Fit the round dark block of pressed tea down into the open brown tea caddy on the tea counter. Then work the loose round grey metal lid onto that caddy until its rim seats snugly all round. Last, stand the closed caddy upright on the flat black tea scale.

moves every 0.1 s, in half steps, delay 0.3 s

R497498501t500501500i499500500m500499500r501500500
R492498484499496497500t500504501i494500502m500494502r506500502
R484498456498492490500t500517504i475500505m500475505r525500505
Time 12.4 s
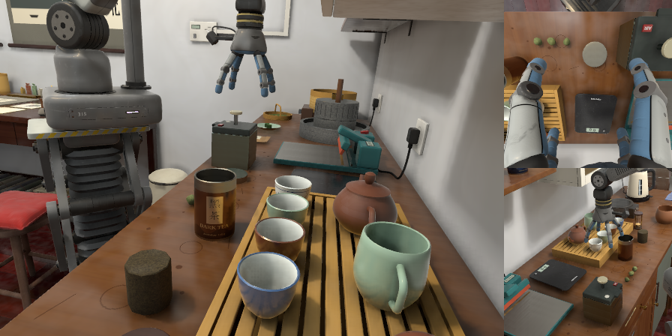C520 R496518441499600500585501553126t500427623i572500623m500572623r428500623e434436456

R478498428494486484500t500505501i493500502m500493502r507500502
R471500408490482483500t500516503i476500503m500476503r524500503
R468500395486480481500t500494498i510500497m500510497r490500497
R468500395484478482500t500504500i494500500m500494500r506500500
R470500396480478485500t500490496i515500495m500515495r485500495
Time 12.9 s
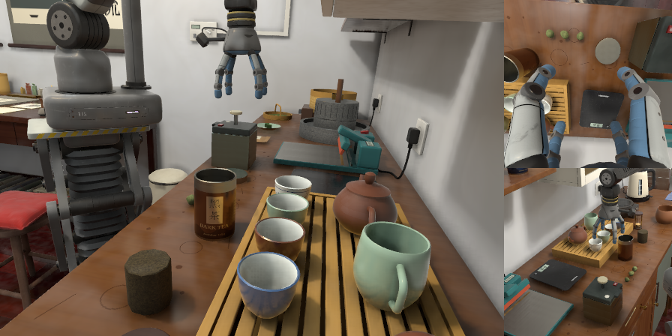C520 R493518429507600497580496560107t500438626i558500627m500558627r442500627e431434453

R470500396477478488500
R468500395474478489500t500493498i511500497r489500497
R468502395473478491500
R469506398472480495500
R469510398471480497500
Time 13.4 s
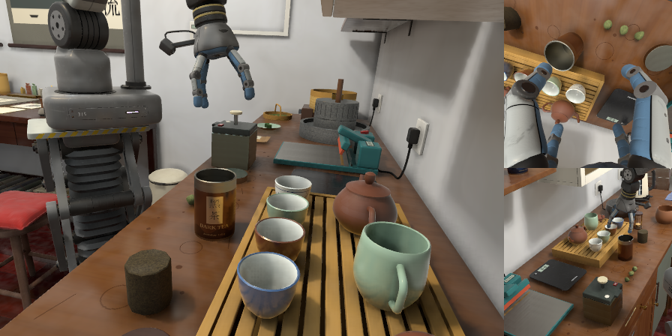C520 R486519400524596484565497576118t500433623i564500624m500564624r436500624e423432445

R470514396470480498500m500501500
R471518399470482500500
R471524399471484503500
R470530401472486504500
R471536403474488504500
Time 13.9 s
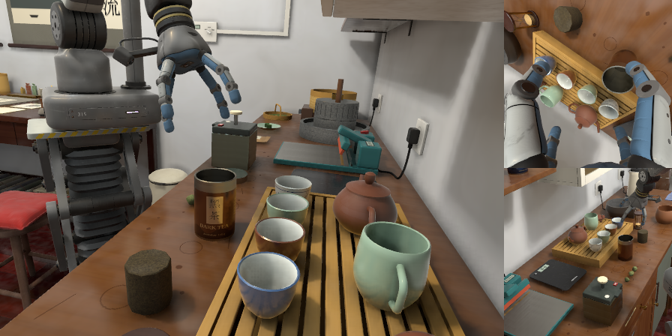C520 R478522371532588466549516586123t500432623i568500623m500568623r432500623e420435435

R474542407475488507500
R477552415480490507500
R483560426482494506500
R491566444488496504500
R500570463493498501500
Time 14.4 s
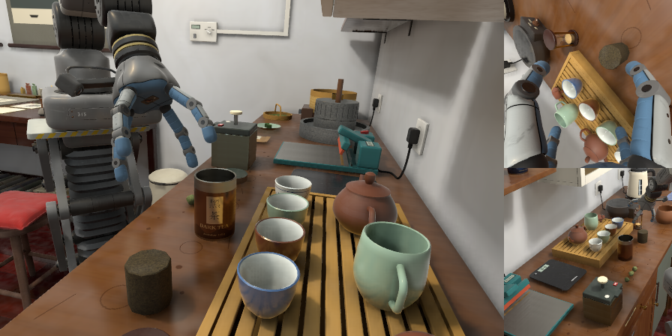C520 R471532344534580450536538585123t500432623i568500623m500568623r432500623e421447421

R505564478
R505554487
R503534493
R501514498
hold
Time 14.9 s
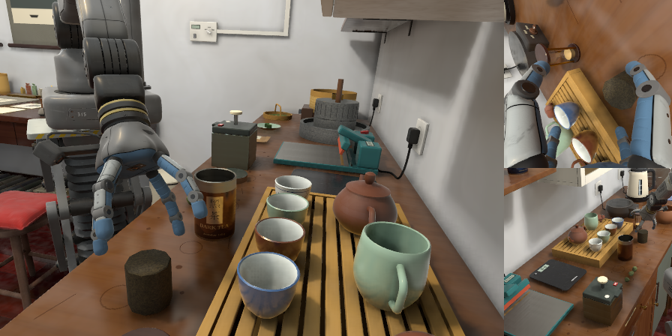C520 R470550331533577445532545583123t500432623i568500623m500568623r432500623e423465411

hold
hold
hold
R497496501
R495494502
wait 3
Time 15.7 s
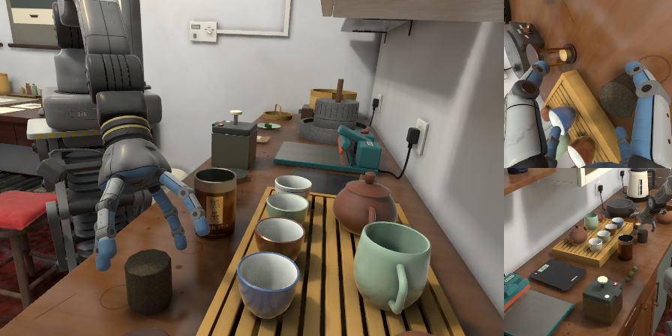C520 R471554331533577445533545583123t500432623i568500623m500568623r432500623e424470410

R501510498t500507500i494500500m500492500r506500500
R503522497t500512500i489500500m500487500r511500500
R503524499t500511500i489500500m500488500r511500500
R503518499t500508500i490500500m500488500r510500500
R500510500t500505500i489500500m500488500r511500500
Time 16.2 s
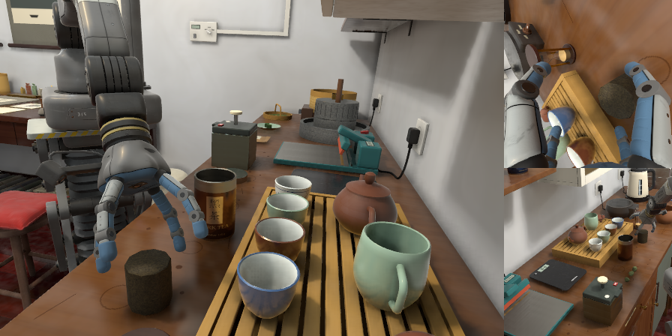C520 R471556330533577445533545583110t500438624i562500624m500562623r438500624e424472409

Rt500504500i489500500m500488500r511500500
Rt500505500i489500500m500489500r511500500
Rt500507500i490500500m500495500r510500500
Rt500508500i501500500m500501500r504500500
Rt500509500m500501500r504500500
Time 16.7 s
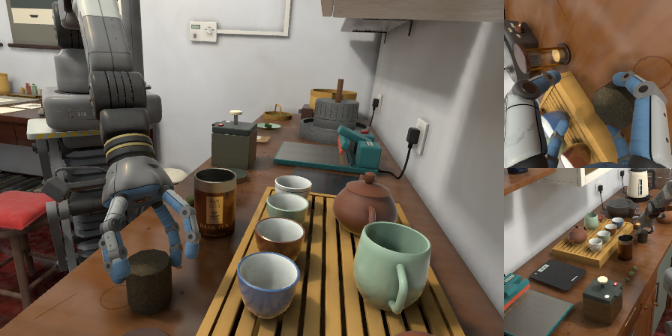C520 R472559330533577445533545583085t500447623i548500624m500546623r452500624e425475409

Rt500497500i498500499m500497500r502500499
Rt500500499i489500498m500490499r509500498
Rt500505499i481500497m500482497r516500496
Rt500512498i477500496m500477495r520500495
Rr514500496
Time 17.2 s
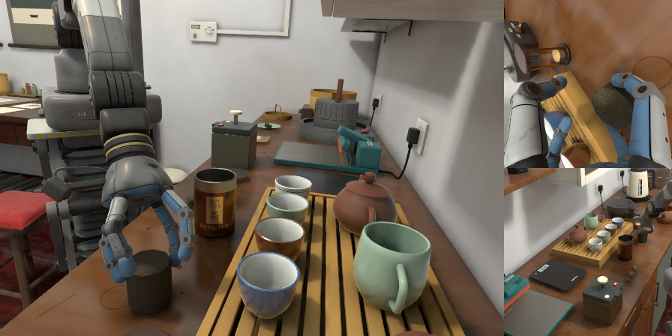C520 R472559330533577445533545583078t500454624i547500623m500545623r460500623e425475409

Rt500504500i481500497m500481497r506500499
Rt500497501i496500500m500498500r483500504
R497492501m500498501
R498472504i495500500
R501448509500498500500i494500500m500495500
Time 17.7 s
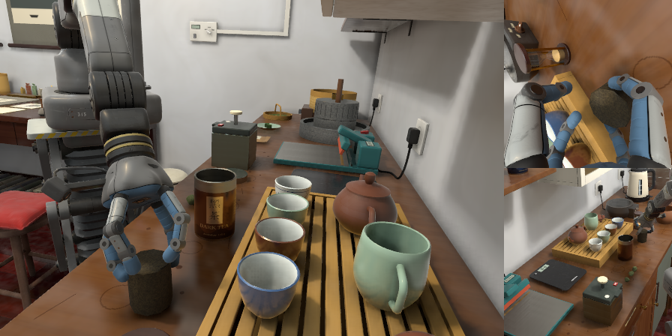C520 R472559330533577445533545583065t500464622i543500623m500542623r476500620e425475409

R503424514i493500500m500493500
R504408517500498500500i492500499m500492499
R507402525500496500500i491500499m500491499
R511406537500494500500m500490499
R515418552500492500500i490500499m500490499
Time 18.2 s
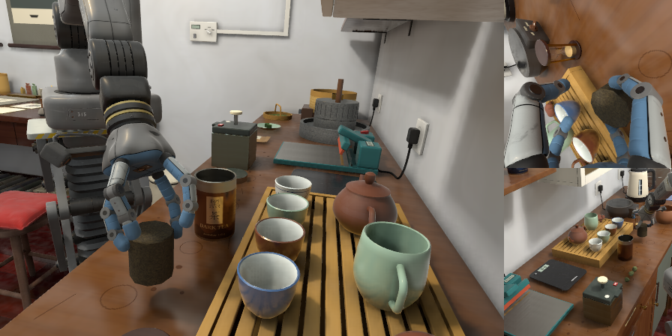C520 R473544332534576445532546583070t500461623i543500624m500544624r461500623e423462413

R520432565502490501500m500489499
R526452578502486501500i489500498m500488498
R530468589500484500500i488500498
R531482591501484498500m500487498
R532490594501482498500i487500498m500487498
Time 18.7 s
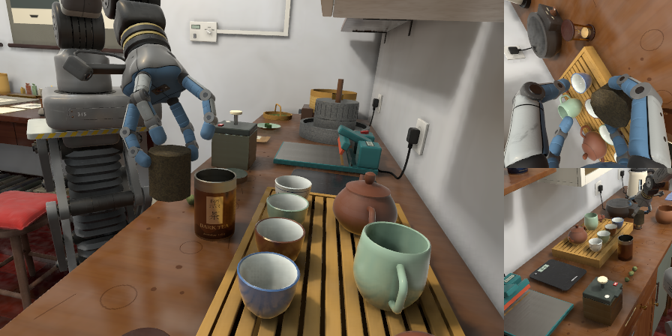C520 R477525345537577448525546585069t500461623i543500624m500544624r461500623e422447421

R528500588500482500500m500486498
R526510578500484500500i486500498
R521518559502488501500m500485498
R513522540502492501500
R505514519i485500497m500484497
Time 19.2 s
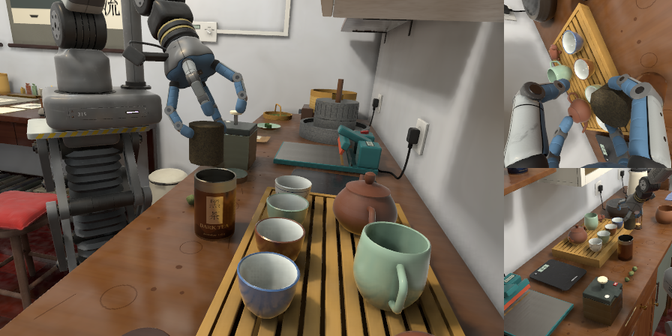C520 R486523370546576454512546588069t500461623i543500623m500543623r460500623e422437434

hold
Ri484500497m500484497
Rm500483497
R497500501i483500497
R497516503
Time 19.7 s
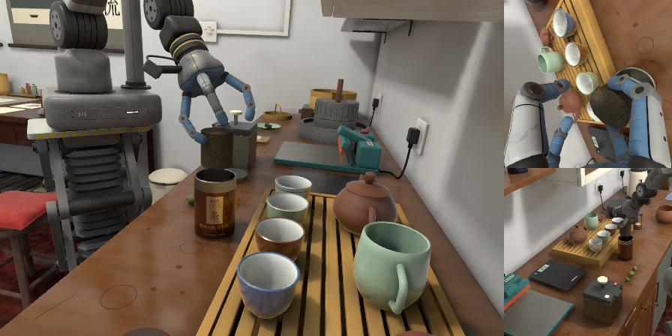C520 R489527377547577457507545589068t500461623i542500623m500542623r460500623e424437436

R496534505m500482496
R497544503i482500496
R497548503
R496544500i481500496m500481496
R496538500
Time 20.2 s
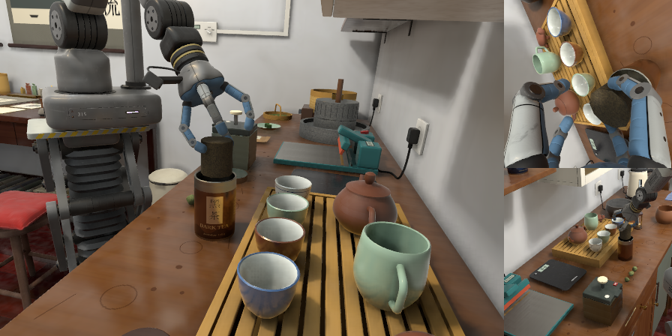C520 R489532377547577457507545589068t500461623i542500623m500542623r460500623e426439435

R497520501i481500496
R497504501i480500496m500480496
hold
hold
Ri479500496
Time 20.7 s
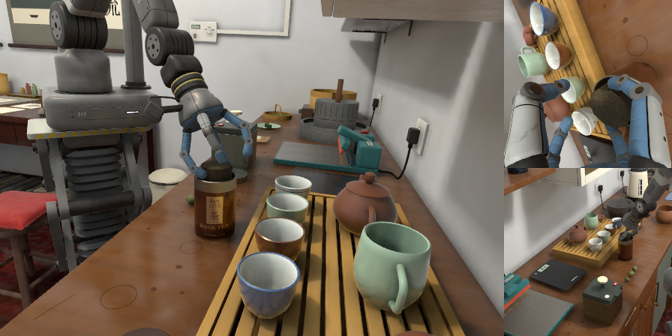C520 R489542378547577457507545589068t500461623i542500623m500542623r460500623e430445431

Rt500493500i486500497m500486497r493500500
Rt500489501i491500499m500491499r489500501
Rt500490500i493500499m500492499r490500500
Ri494500499m500494499
Ri495500500m500495500
Ri496500500m500496500
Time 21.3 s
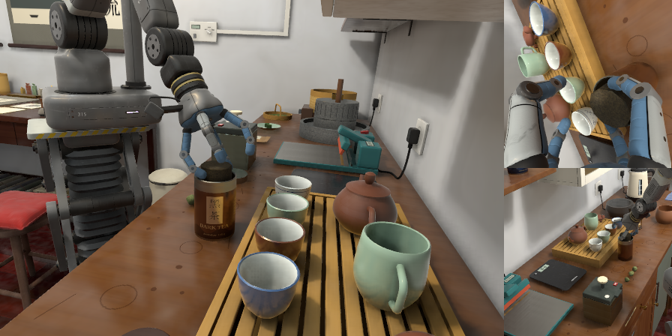C520 R488542377547577457507545589076t500453623i542500623m500542623r453500623e430445431

Ri497500500m500497500
Ri498500499m500498499
Ri499500499m500499499
Ri500500499m500500499
Ri501500500m500501500
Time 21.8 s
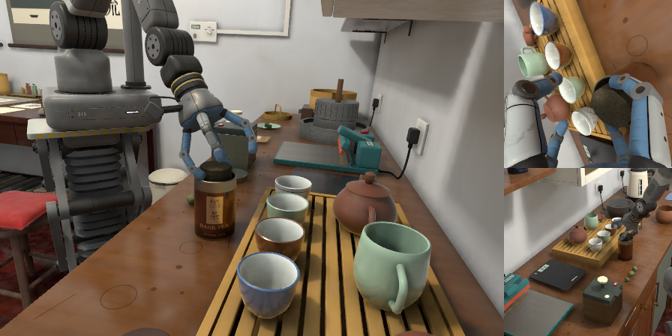C520 R488542377547577457507545589081t500450623i544500624m500544623r450500623e430445431

Ri501500500
Ri501500500m500501500
Ri503500500m500503500
Ri504500500m500504500
Ri504500500
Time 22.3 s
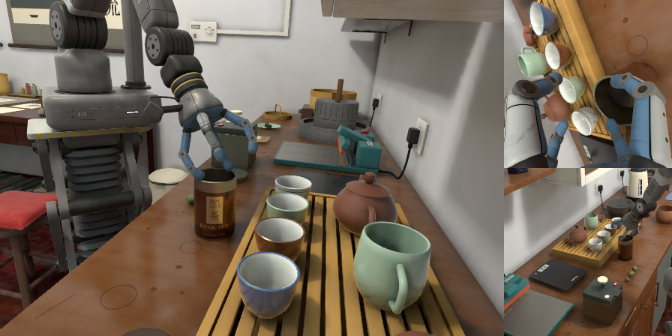C520 R488542377547577457507545589083t500450623i546500623m500546623r450500623e430445431

Ri505500500m500503500
Rm500503500
Ri506500500m500504500
hold
Ri507500500m500505500
hold
Ri507500500
R497496501t500495500i513500500m500510500r495500500
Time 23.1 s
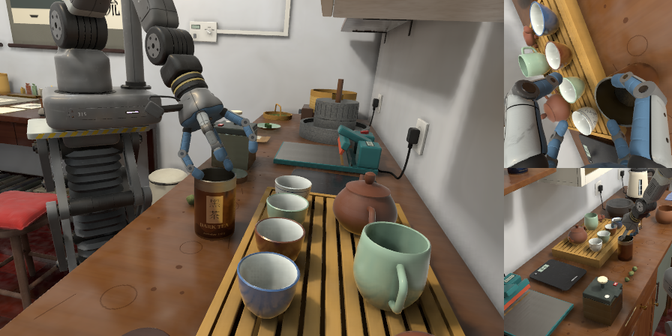C520 R488542378547577457507545589085t500450623i547500623m500548623r450500623e429445431

R497472503t500487500i524500498m500521499r487500500
R496448509502498501500i524500497m500523498
R499438534503492508500i510500499m500510499
R497448564508484516500i498500501m500499500
R499472584513478521500i493500502m500494501
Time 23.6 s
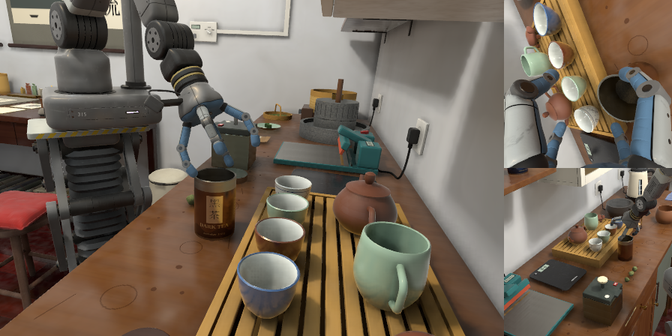C520 R488538378547577457507545589107t500442623i563500623m500562623r442500623e429443432

R501496596514476523500
R501508596511474524500
R499508595511474524500
R498508592511474524500i499500500
R499508591511472524500
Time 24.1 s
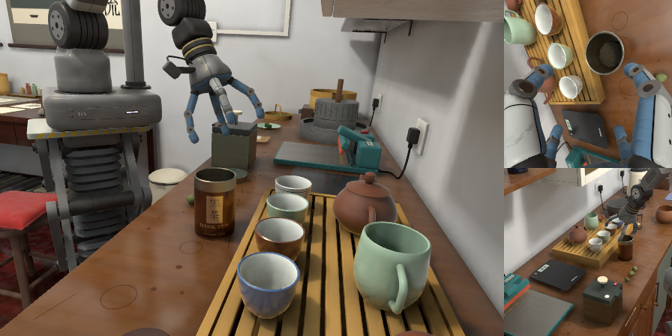C520 R488531398539588473484536592114t500437623i565500623m500564623r437500623e425434442

R500508589511472524500
R500510587510472524500
R499514584509472521500
R497522584508472523500
R499538580506472522500
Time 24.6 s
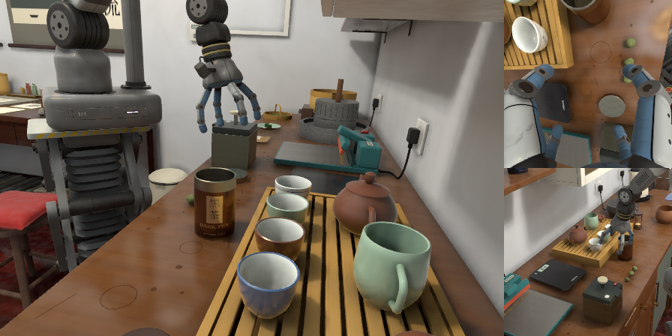C520 R488534423522597490454520587114t500437623i563500623m500564623r437500623e428433449

R499556574507474520500
R500572556505480515500
R500582537503486508500
R499586519503492503500
R497584507
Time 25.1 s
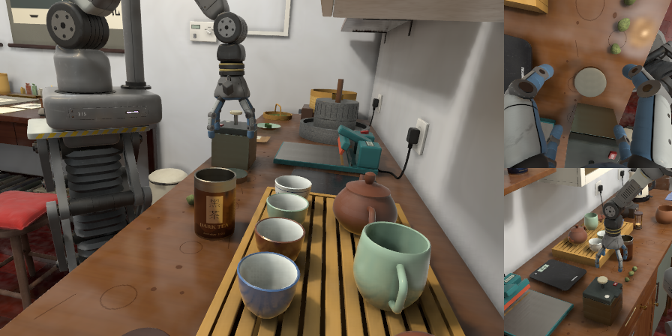C520 R488545445503600499431503572114t500437623i563500623m500564623r437500623e437439456

R497572503500500500500
R497554501
R498528499
hold
hold
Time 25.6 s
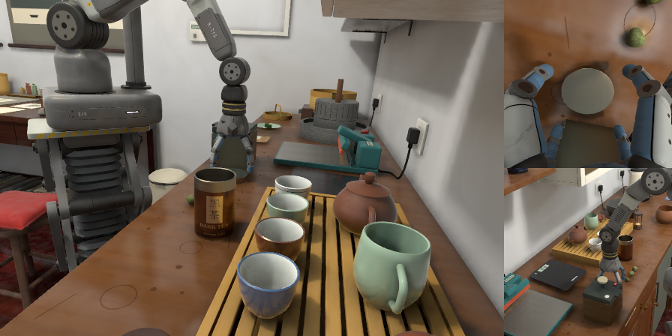C520 R488568449499600500428499569114t500437623i563500623m500564623r437500623e448454456

hold
R497508501t500506500i495500500m500494500r506500500
R496518500t500512500i489500500m500487500r512500500
R496518500i489500500r512500500
R496514500t500508500i489500500m500488500r512500500
R497508501t500504500i489500500m500488500r512500500
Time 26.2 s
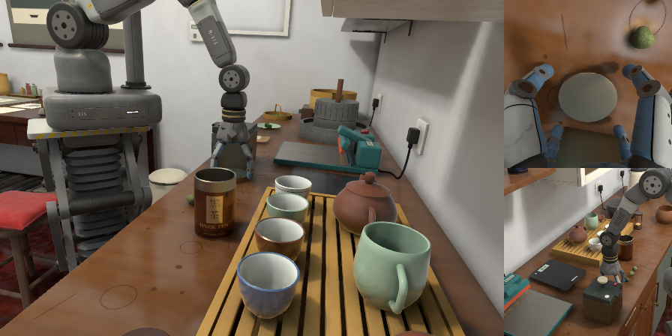C520 R488571449500600500428500569111t500438623i562500623m500563623r438500623e450457456

Rt500504500i489500500m500494500r505500500
Rt500505500i495500500m500495500r505500500
Rt500507500i495500500m500496500r504500500
Rt500507500i495500500
Rt500496500m500499500r500500501
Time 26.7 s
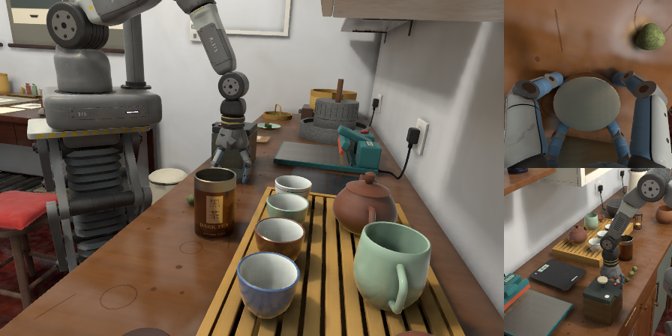C520 R488574449500600500428500569082t500450623i548500623m500545623r455500623e451460456

Rt500506499i490500499m500489499r511500499
Rt500522496i470500493m500469492r530500492
Rt500535489i454500481m500454480r546500479
Rt500536488i452500478m500453477r548500477
R498494499t500530491i458500484m500459483r541500483
R498470495500502500500t500527493i462500487m500463486r537500486
R498442490500504500500t500524494i466500490m500466489r534500489
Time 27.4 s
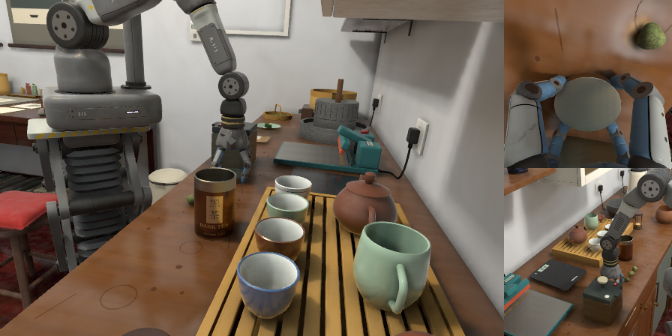C520 R488574449500600500428500569073t500456623i544500623m500542623r458500623e451460456

R497416486500506500500t500522495i468500491m500468490r532500490
R498398480500508500500t500521496i470500492m500470491r531500491
R497396466500512500500m500471492r530500492
R498404449500518500500t500520496i471500493r529500492
R500422428500526500500
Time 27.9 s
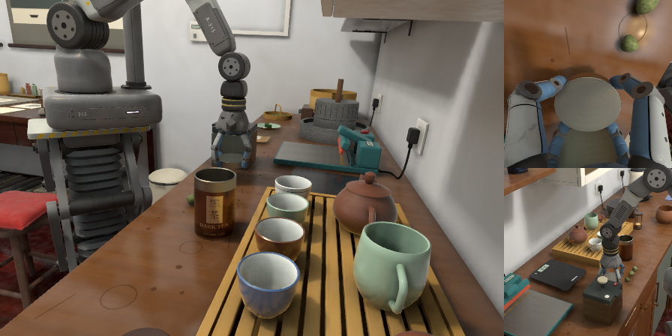C520 R488561446500600500430500571073t500455623i544500623m500542623r458500623e447452455

R500446411500532500500
R500470398500536500500
R499490393500536500500i470501492r530501491
R500500392500534500500
R500502392499534502500
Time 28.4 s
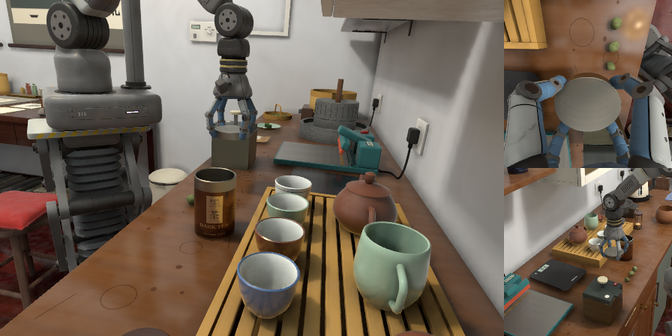C520 R489540428500600501448500586074t500455623i544500623m500542623r458500623e438442449

R499504393497532501500
R500504398498530499500
R499502415498524499500
R499500441498518499500
R497498471
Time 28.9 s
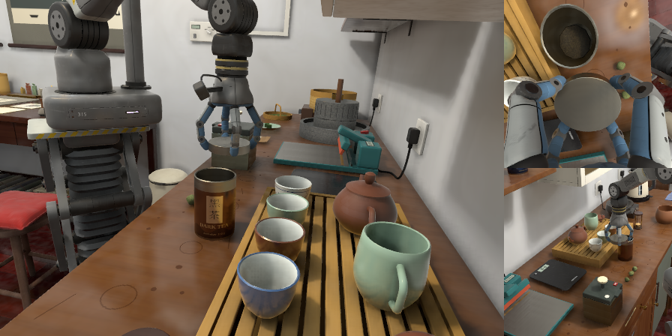C520 R489541398499600501478499598074t500455623i544500623m500542623r458500623e439452434

R497498492
hold
hold
R495502496494500504500
R490508492487500510500
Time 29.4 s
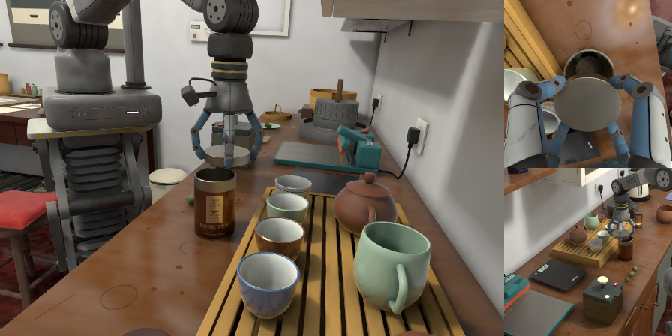C520 R489542387500600500489500599074t500455623i544500623m500542623r458500623e439461427

R487514490484500513500
R485514489484500513500
R488512493488500508500
R492512494494500504500
R492508494
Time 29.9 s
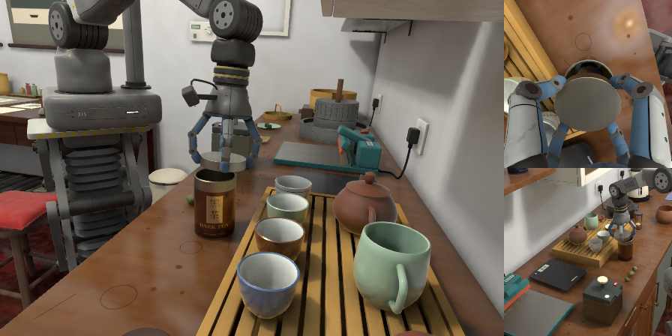C520 R487544385492599491489508599074t500455623i544500623m500542623r458500623e441462428

R492504494
R490500494
R490498492i470501492r530501491
R493498495502500496500i470501492r530501491
R494500498507500494500i470501492r530501491
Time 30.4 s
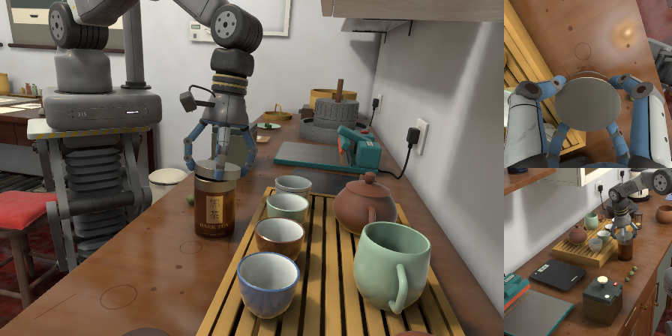C520 R485547383489599487488512599074t500455623i544500623m500542623r458500623e441464428

R494500498513500490500i470501492r530501491
R495502496516500487500i470501492r530501491
R495502496514500488500i470501492r530501491
R494504498510500491500i470502492r530501491
Ri470502492r530502491
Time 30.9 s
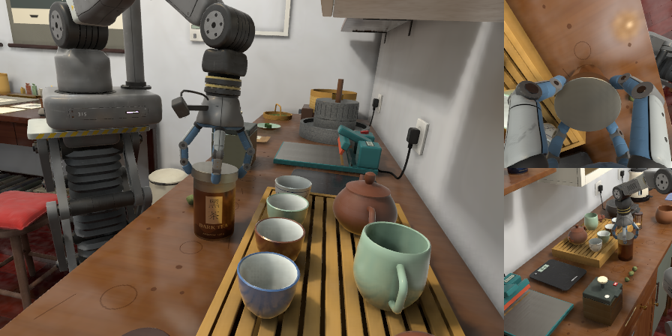C520 R484548381495600494489505599074t500455623i544500623m500542623r458500623e440464426

R497500501501500498500i470502492r530502491
R497498501t500521496i470502493r530502492
Ri470502492r530502491
Ri470502492r530502491
Ri470502492r530502491
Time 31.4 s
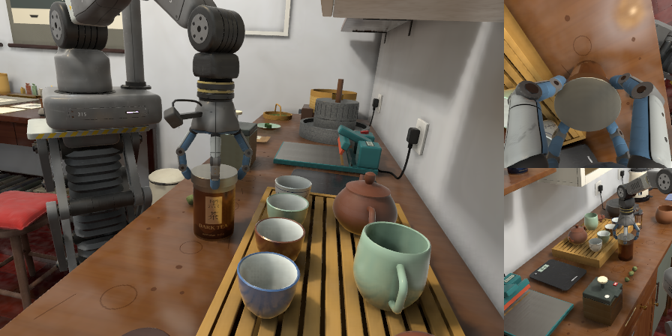C520 R484549381500600500489500599074t500455623i544500623m500542623r458500623e438465424

R497504501i470502492r530502491
R497514501i470502493r530502492
R497522501i470502493r530502492
R497528501i470502493r530502492
R497532501
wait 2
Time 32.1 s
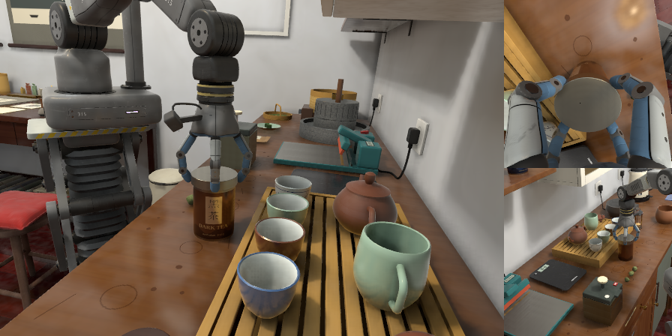C520 R484551381501600499489501599074t500455623i544500623m500542623r458500623e438466423

R496514500
R496502500i471500493r529500492
R497490501
R497480501
R496480500
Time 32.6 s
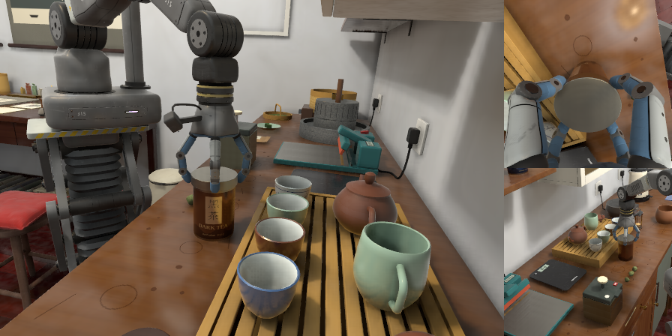C520 R484551381500600499489501599074t500455623i544500623m500542622r458500623e438466423

R495488502
hold
hold
R498504499
R497510501
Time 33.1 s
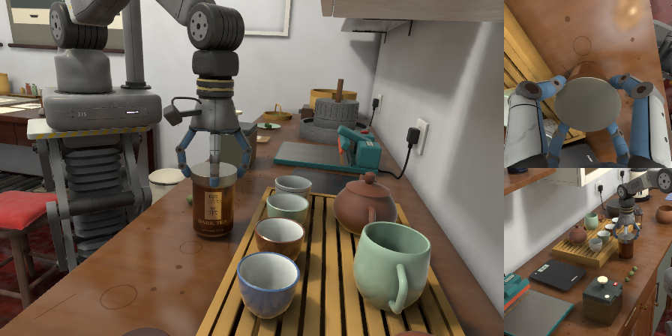C520 R484548381500600500489500599074t500455623i544500623m500542623r458500623e438464424

R497506501
hold
hold
Rt500516498i477500496m500478495r523500495
Rt500505499i492500499m500492499r508500499
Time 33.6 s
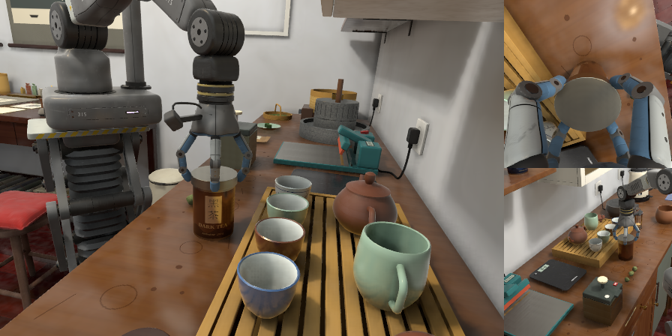C520 R484550381500600500489500599074t500455623i544500623m500542623r458500623e438465423

Rt500499500i501500500m500501500r499500500
Rt500497500i503500500m500503500r497500500
Rt500495500i505500500m500505500r495500500
Rt500484500i516500500m500518500r482500500
Rt500475500i527500500m500528500r472500500
Rt500480500i522500500m500523500r477500500
Ri512500499
Rt500499500
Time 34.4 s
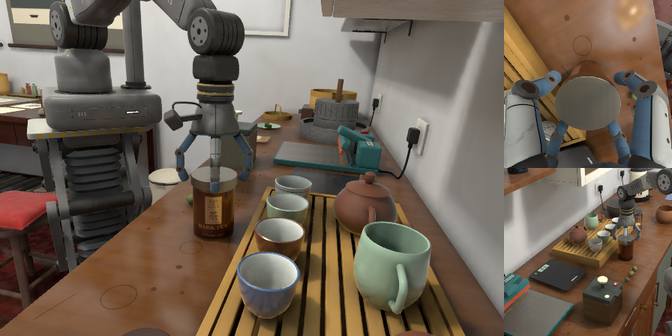C520 R484550381500600500489500599098t500443623i555500624m500554624r446500624e438465423

Rt500499500m500501500
hold
R498498499494500493500t500499500
R499496497488502486500
R501494498484502480500
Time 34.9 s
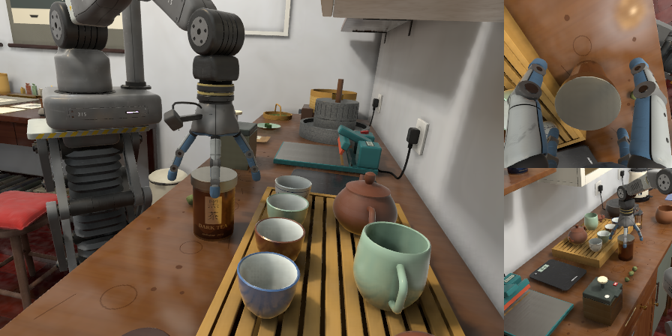C520 R484550381500600500489500599126t500427623i573500623m500573623r427500623e438465423

R502492496480502476500
R502492496478502475500
R502494496478502475500
R504494495479502474500
R504494495479504474500
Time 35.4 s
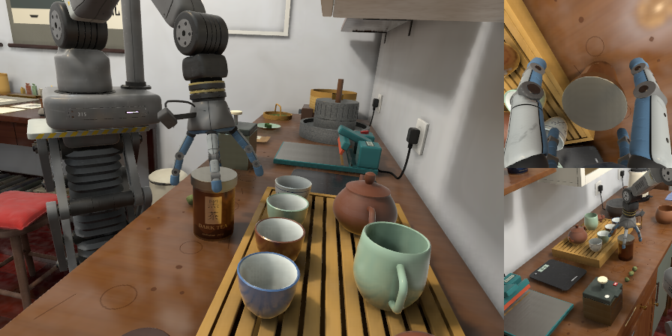C520 R485549380516598486492515598126t500427623i573500623m500573623r427500623e435456426

R502494496479504474500
R502494496479502474500
R502494494479502474500
R502494494480502474500
R502494496484500480500
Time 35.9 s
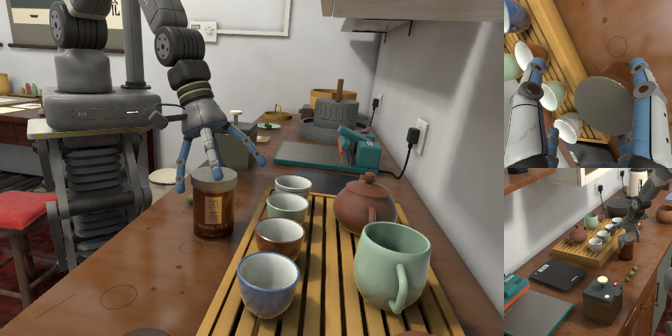C520 R487548378537586466501536593126t500427623i573500623m500573623r427500623e432449429

R501496498488500486500
R500496500492502492500
hold
hold
hold
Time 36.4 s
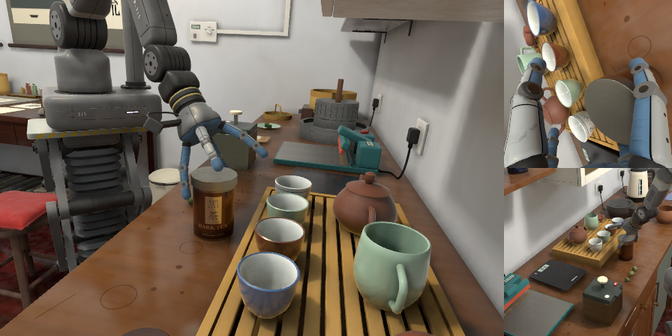C520 R489547377551573454509549587126t500427623i573500623m500573623r427500623e431449429

R498506499t500511500i488500500m500488500r512500500
R501512498t500512500
Rt500511499i489500499m500489499r510500499
Rt500508499i491500499m500491499r509500499
R497498501t500506500i499500500m500496500r503500500
Rt500505500i502500500m500495500r504500500
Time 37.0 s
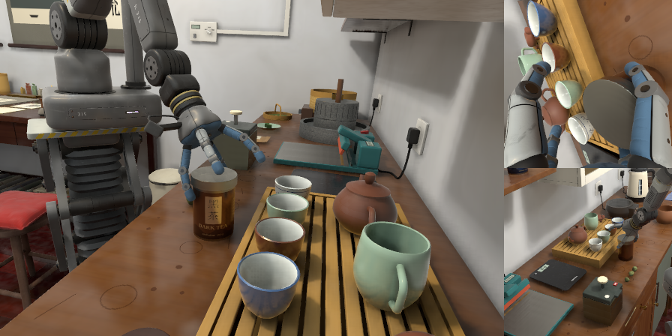C520 R489549376551572453510549586115t500436624i564500624m500564624r437500624e432450428

Rt500496501i493500501m500494501r504500501
Rt500504502i479500500m500480500r518500500
Rt500515501i464500497m500467497r531500497
Rt500524499i457500493m500459493r537500493
Rt500516499i462500495m500463494r522500495
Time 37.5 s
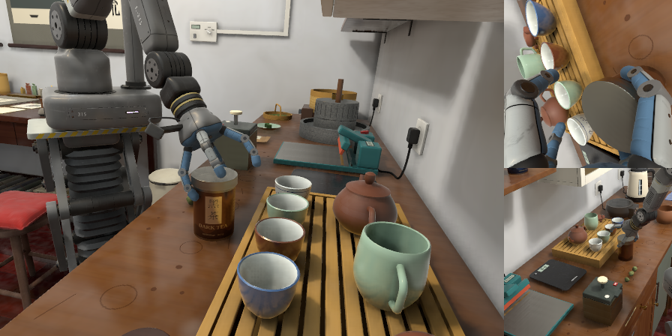C520 R489549377551572453510549586100t500444623i560500623m500557623r444500624e433450428

Rt500489499i498500500m500500499r476500502
Rt500483499i497500500r468500504
Rm500499500r471500502
Ri495500500
R496494500i494500500m500496501
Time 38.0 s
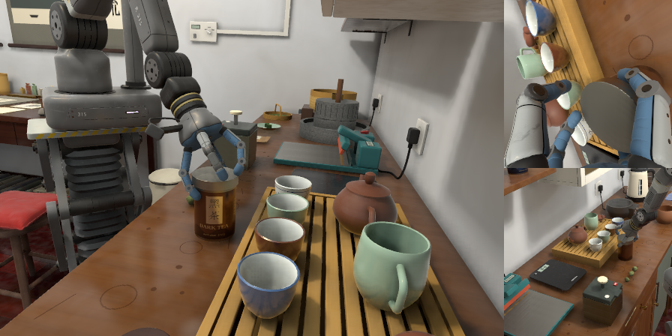C520 R489549376551572453510549586082t500460624i557500623m500555623r475500621e433450428

R496474500i493500500m500495501
R497448501m500494501
R497424501i493500500m500492500
R497408501
R505406509500496500500m500491500
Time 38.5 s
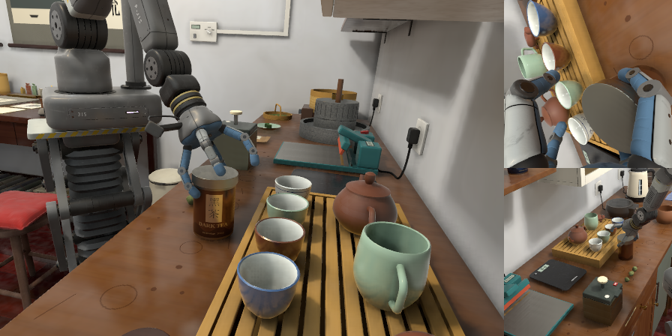C520 R489547376551572453510549586099t500446623i557500623m500558623r446500623e432449429

R516410520500494500500i492500501m500491501
R535432536500490500500m500490501
R555456556500484500500i491500501
R568476565500480500500i490500501m500490501
R571490569500480500500i489500501m500489501
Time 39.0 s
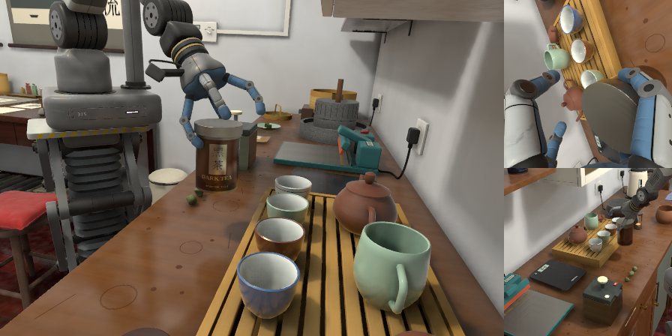C520 R491525378552572454508550587098t500446623i557500622m500557622r446500623e424436437

R572496571500480500500
R573496574501480498500i488500501
R572496576501480498500m500488501
R572496576500480500500i487500501
R573496574500480500500m500487500
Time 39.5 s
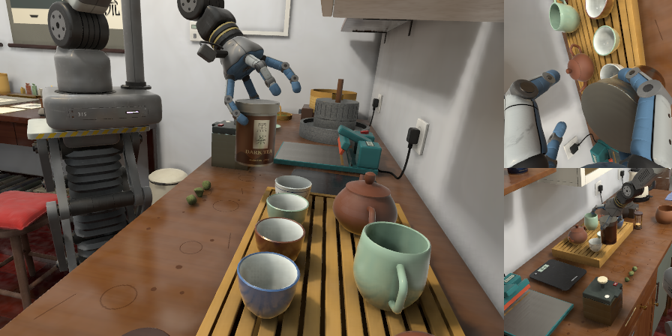C520 R509519395559572464493549587097t500446623i557500623m500557623r446500623e429436444

R573496574500480500500
R571496573501482498500i486500500m500486500
R572496571501482498500
R570498571500484500500i485500500m500486500
R566504569500486500500
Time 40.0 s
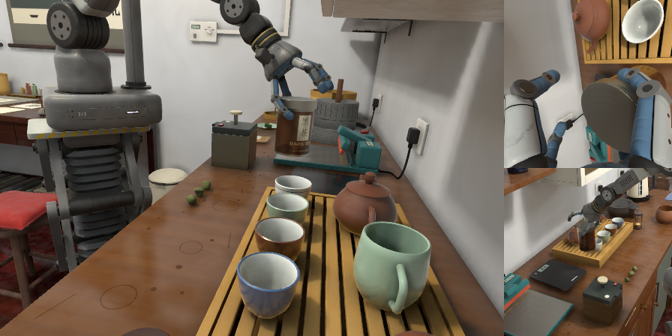C520 R530519415565572476476549584097t500446623i557500623m500556623r446500623e438442449

R553526555501488498500i485500500m500485500
R538550540501490498500i484500500
R519566521m500484500
R505570509i483500500
R497566501
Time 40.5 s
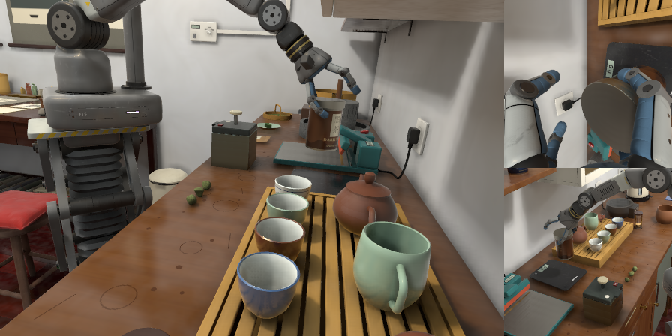C520 R549522433568572485465549580097t500446623i556500623m500556623r446500623e449454455

R496556500m500483500
R496542500i482500500
R496526500
R496510500m500482500
Ri481500500
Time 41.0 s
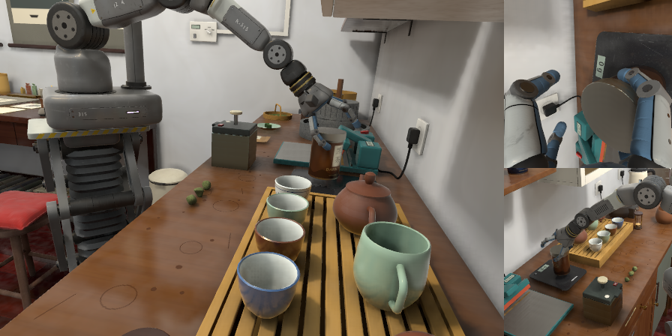C520 R552543436568572487463549579097t500446623i556500623m500556623r446500623e455468455

hold
Ri480500499m500481499
hold
hold
Ri480500499m500481500
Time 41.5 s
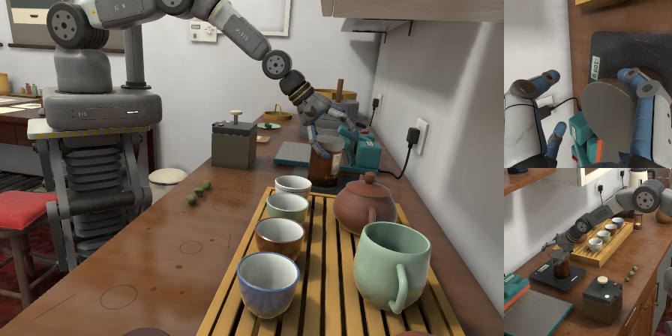C520 R552545436568572487464549579097t500446623i556500623m500556623r446500623e455469455

R496498498i479500499
Rm500480500
hold
Ri478500499
Rm500479500
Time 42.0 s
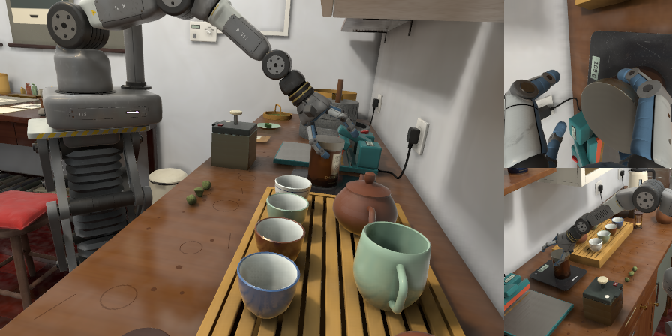C520 R552545436568572487463549579097t500446623i556500623m500556623r446500623e455469455

Rt500491500i508500500m500509500r490500500
Rt500483500i520500499m500520499r482500500
Ri522500498m500522498r483500500
Ri514500499m500513499
Rt500496500i501500500m500501500
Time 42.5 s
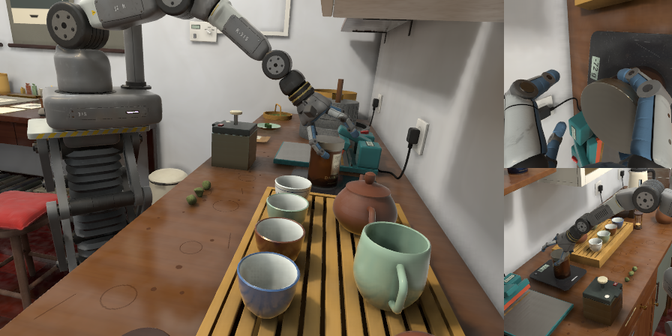C520 R552545436568572487463549579099t500444623i557500623m500557623r444500623e455469455

hold
Ri496500501m500496501
hold
hold
R481482503
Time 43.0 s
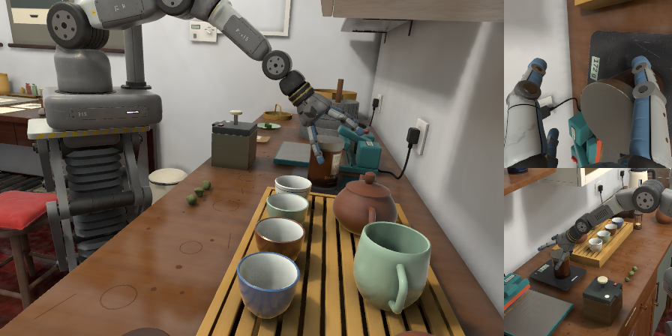C520 R552545436568572487463549579126t500427623i574500623m500574623r427500623e455469455

R467466506
R458452508
R452448510
R449446509
R451448508
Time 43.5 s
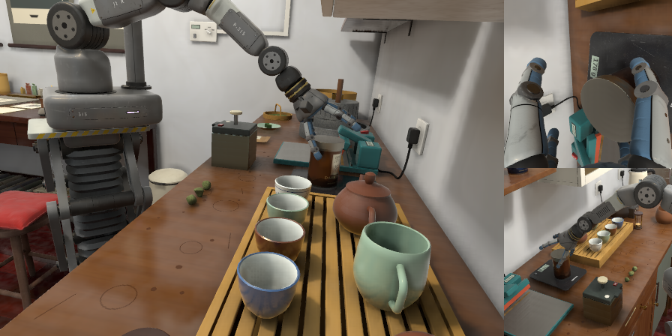C520 R549542436568572487464549579126t500427623i573500623m500573623r427500623e453464455

R460458507
R470468505
R483482504
hold
hold
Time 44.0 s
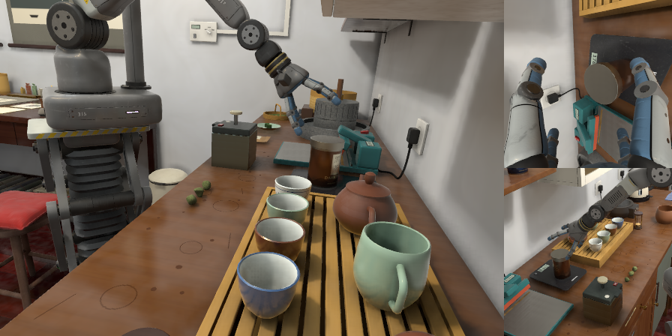C520 R537529439569572487464549579126t500427623i573500623m500573623r427500623e444447457

R496498498
hold
hold
hold
hold
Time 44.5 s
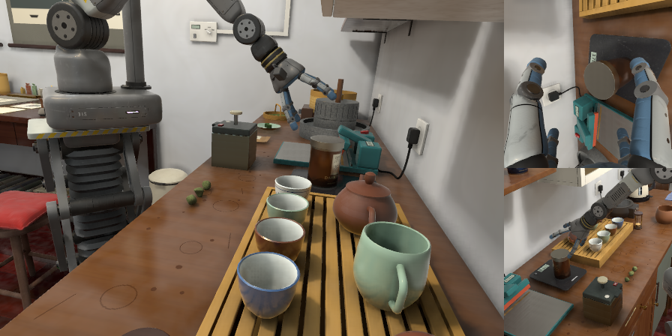C520 R535527439568572487463549579126t500427623i573500623m500573623r427500623e442445457

hold
hold
hold
hold
hold
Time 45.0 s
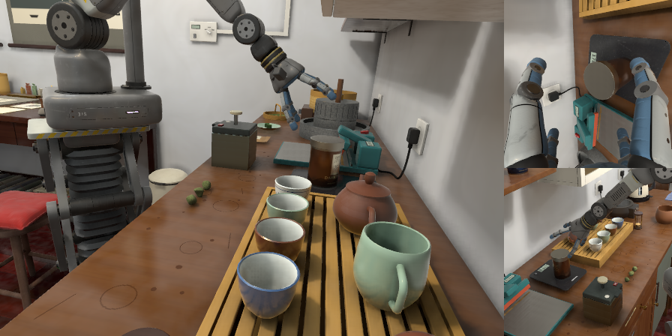C520 R535527439568572487463549579126t500427623i573500623m500573623r427500623e442445457

done
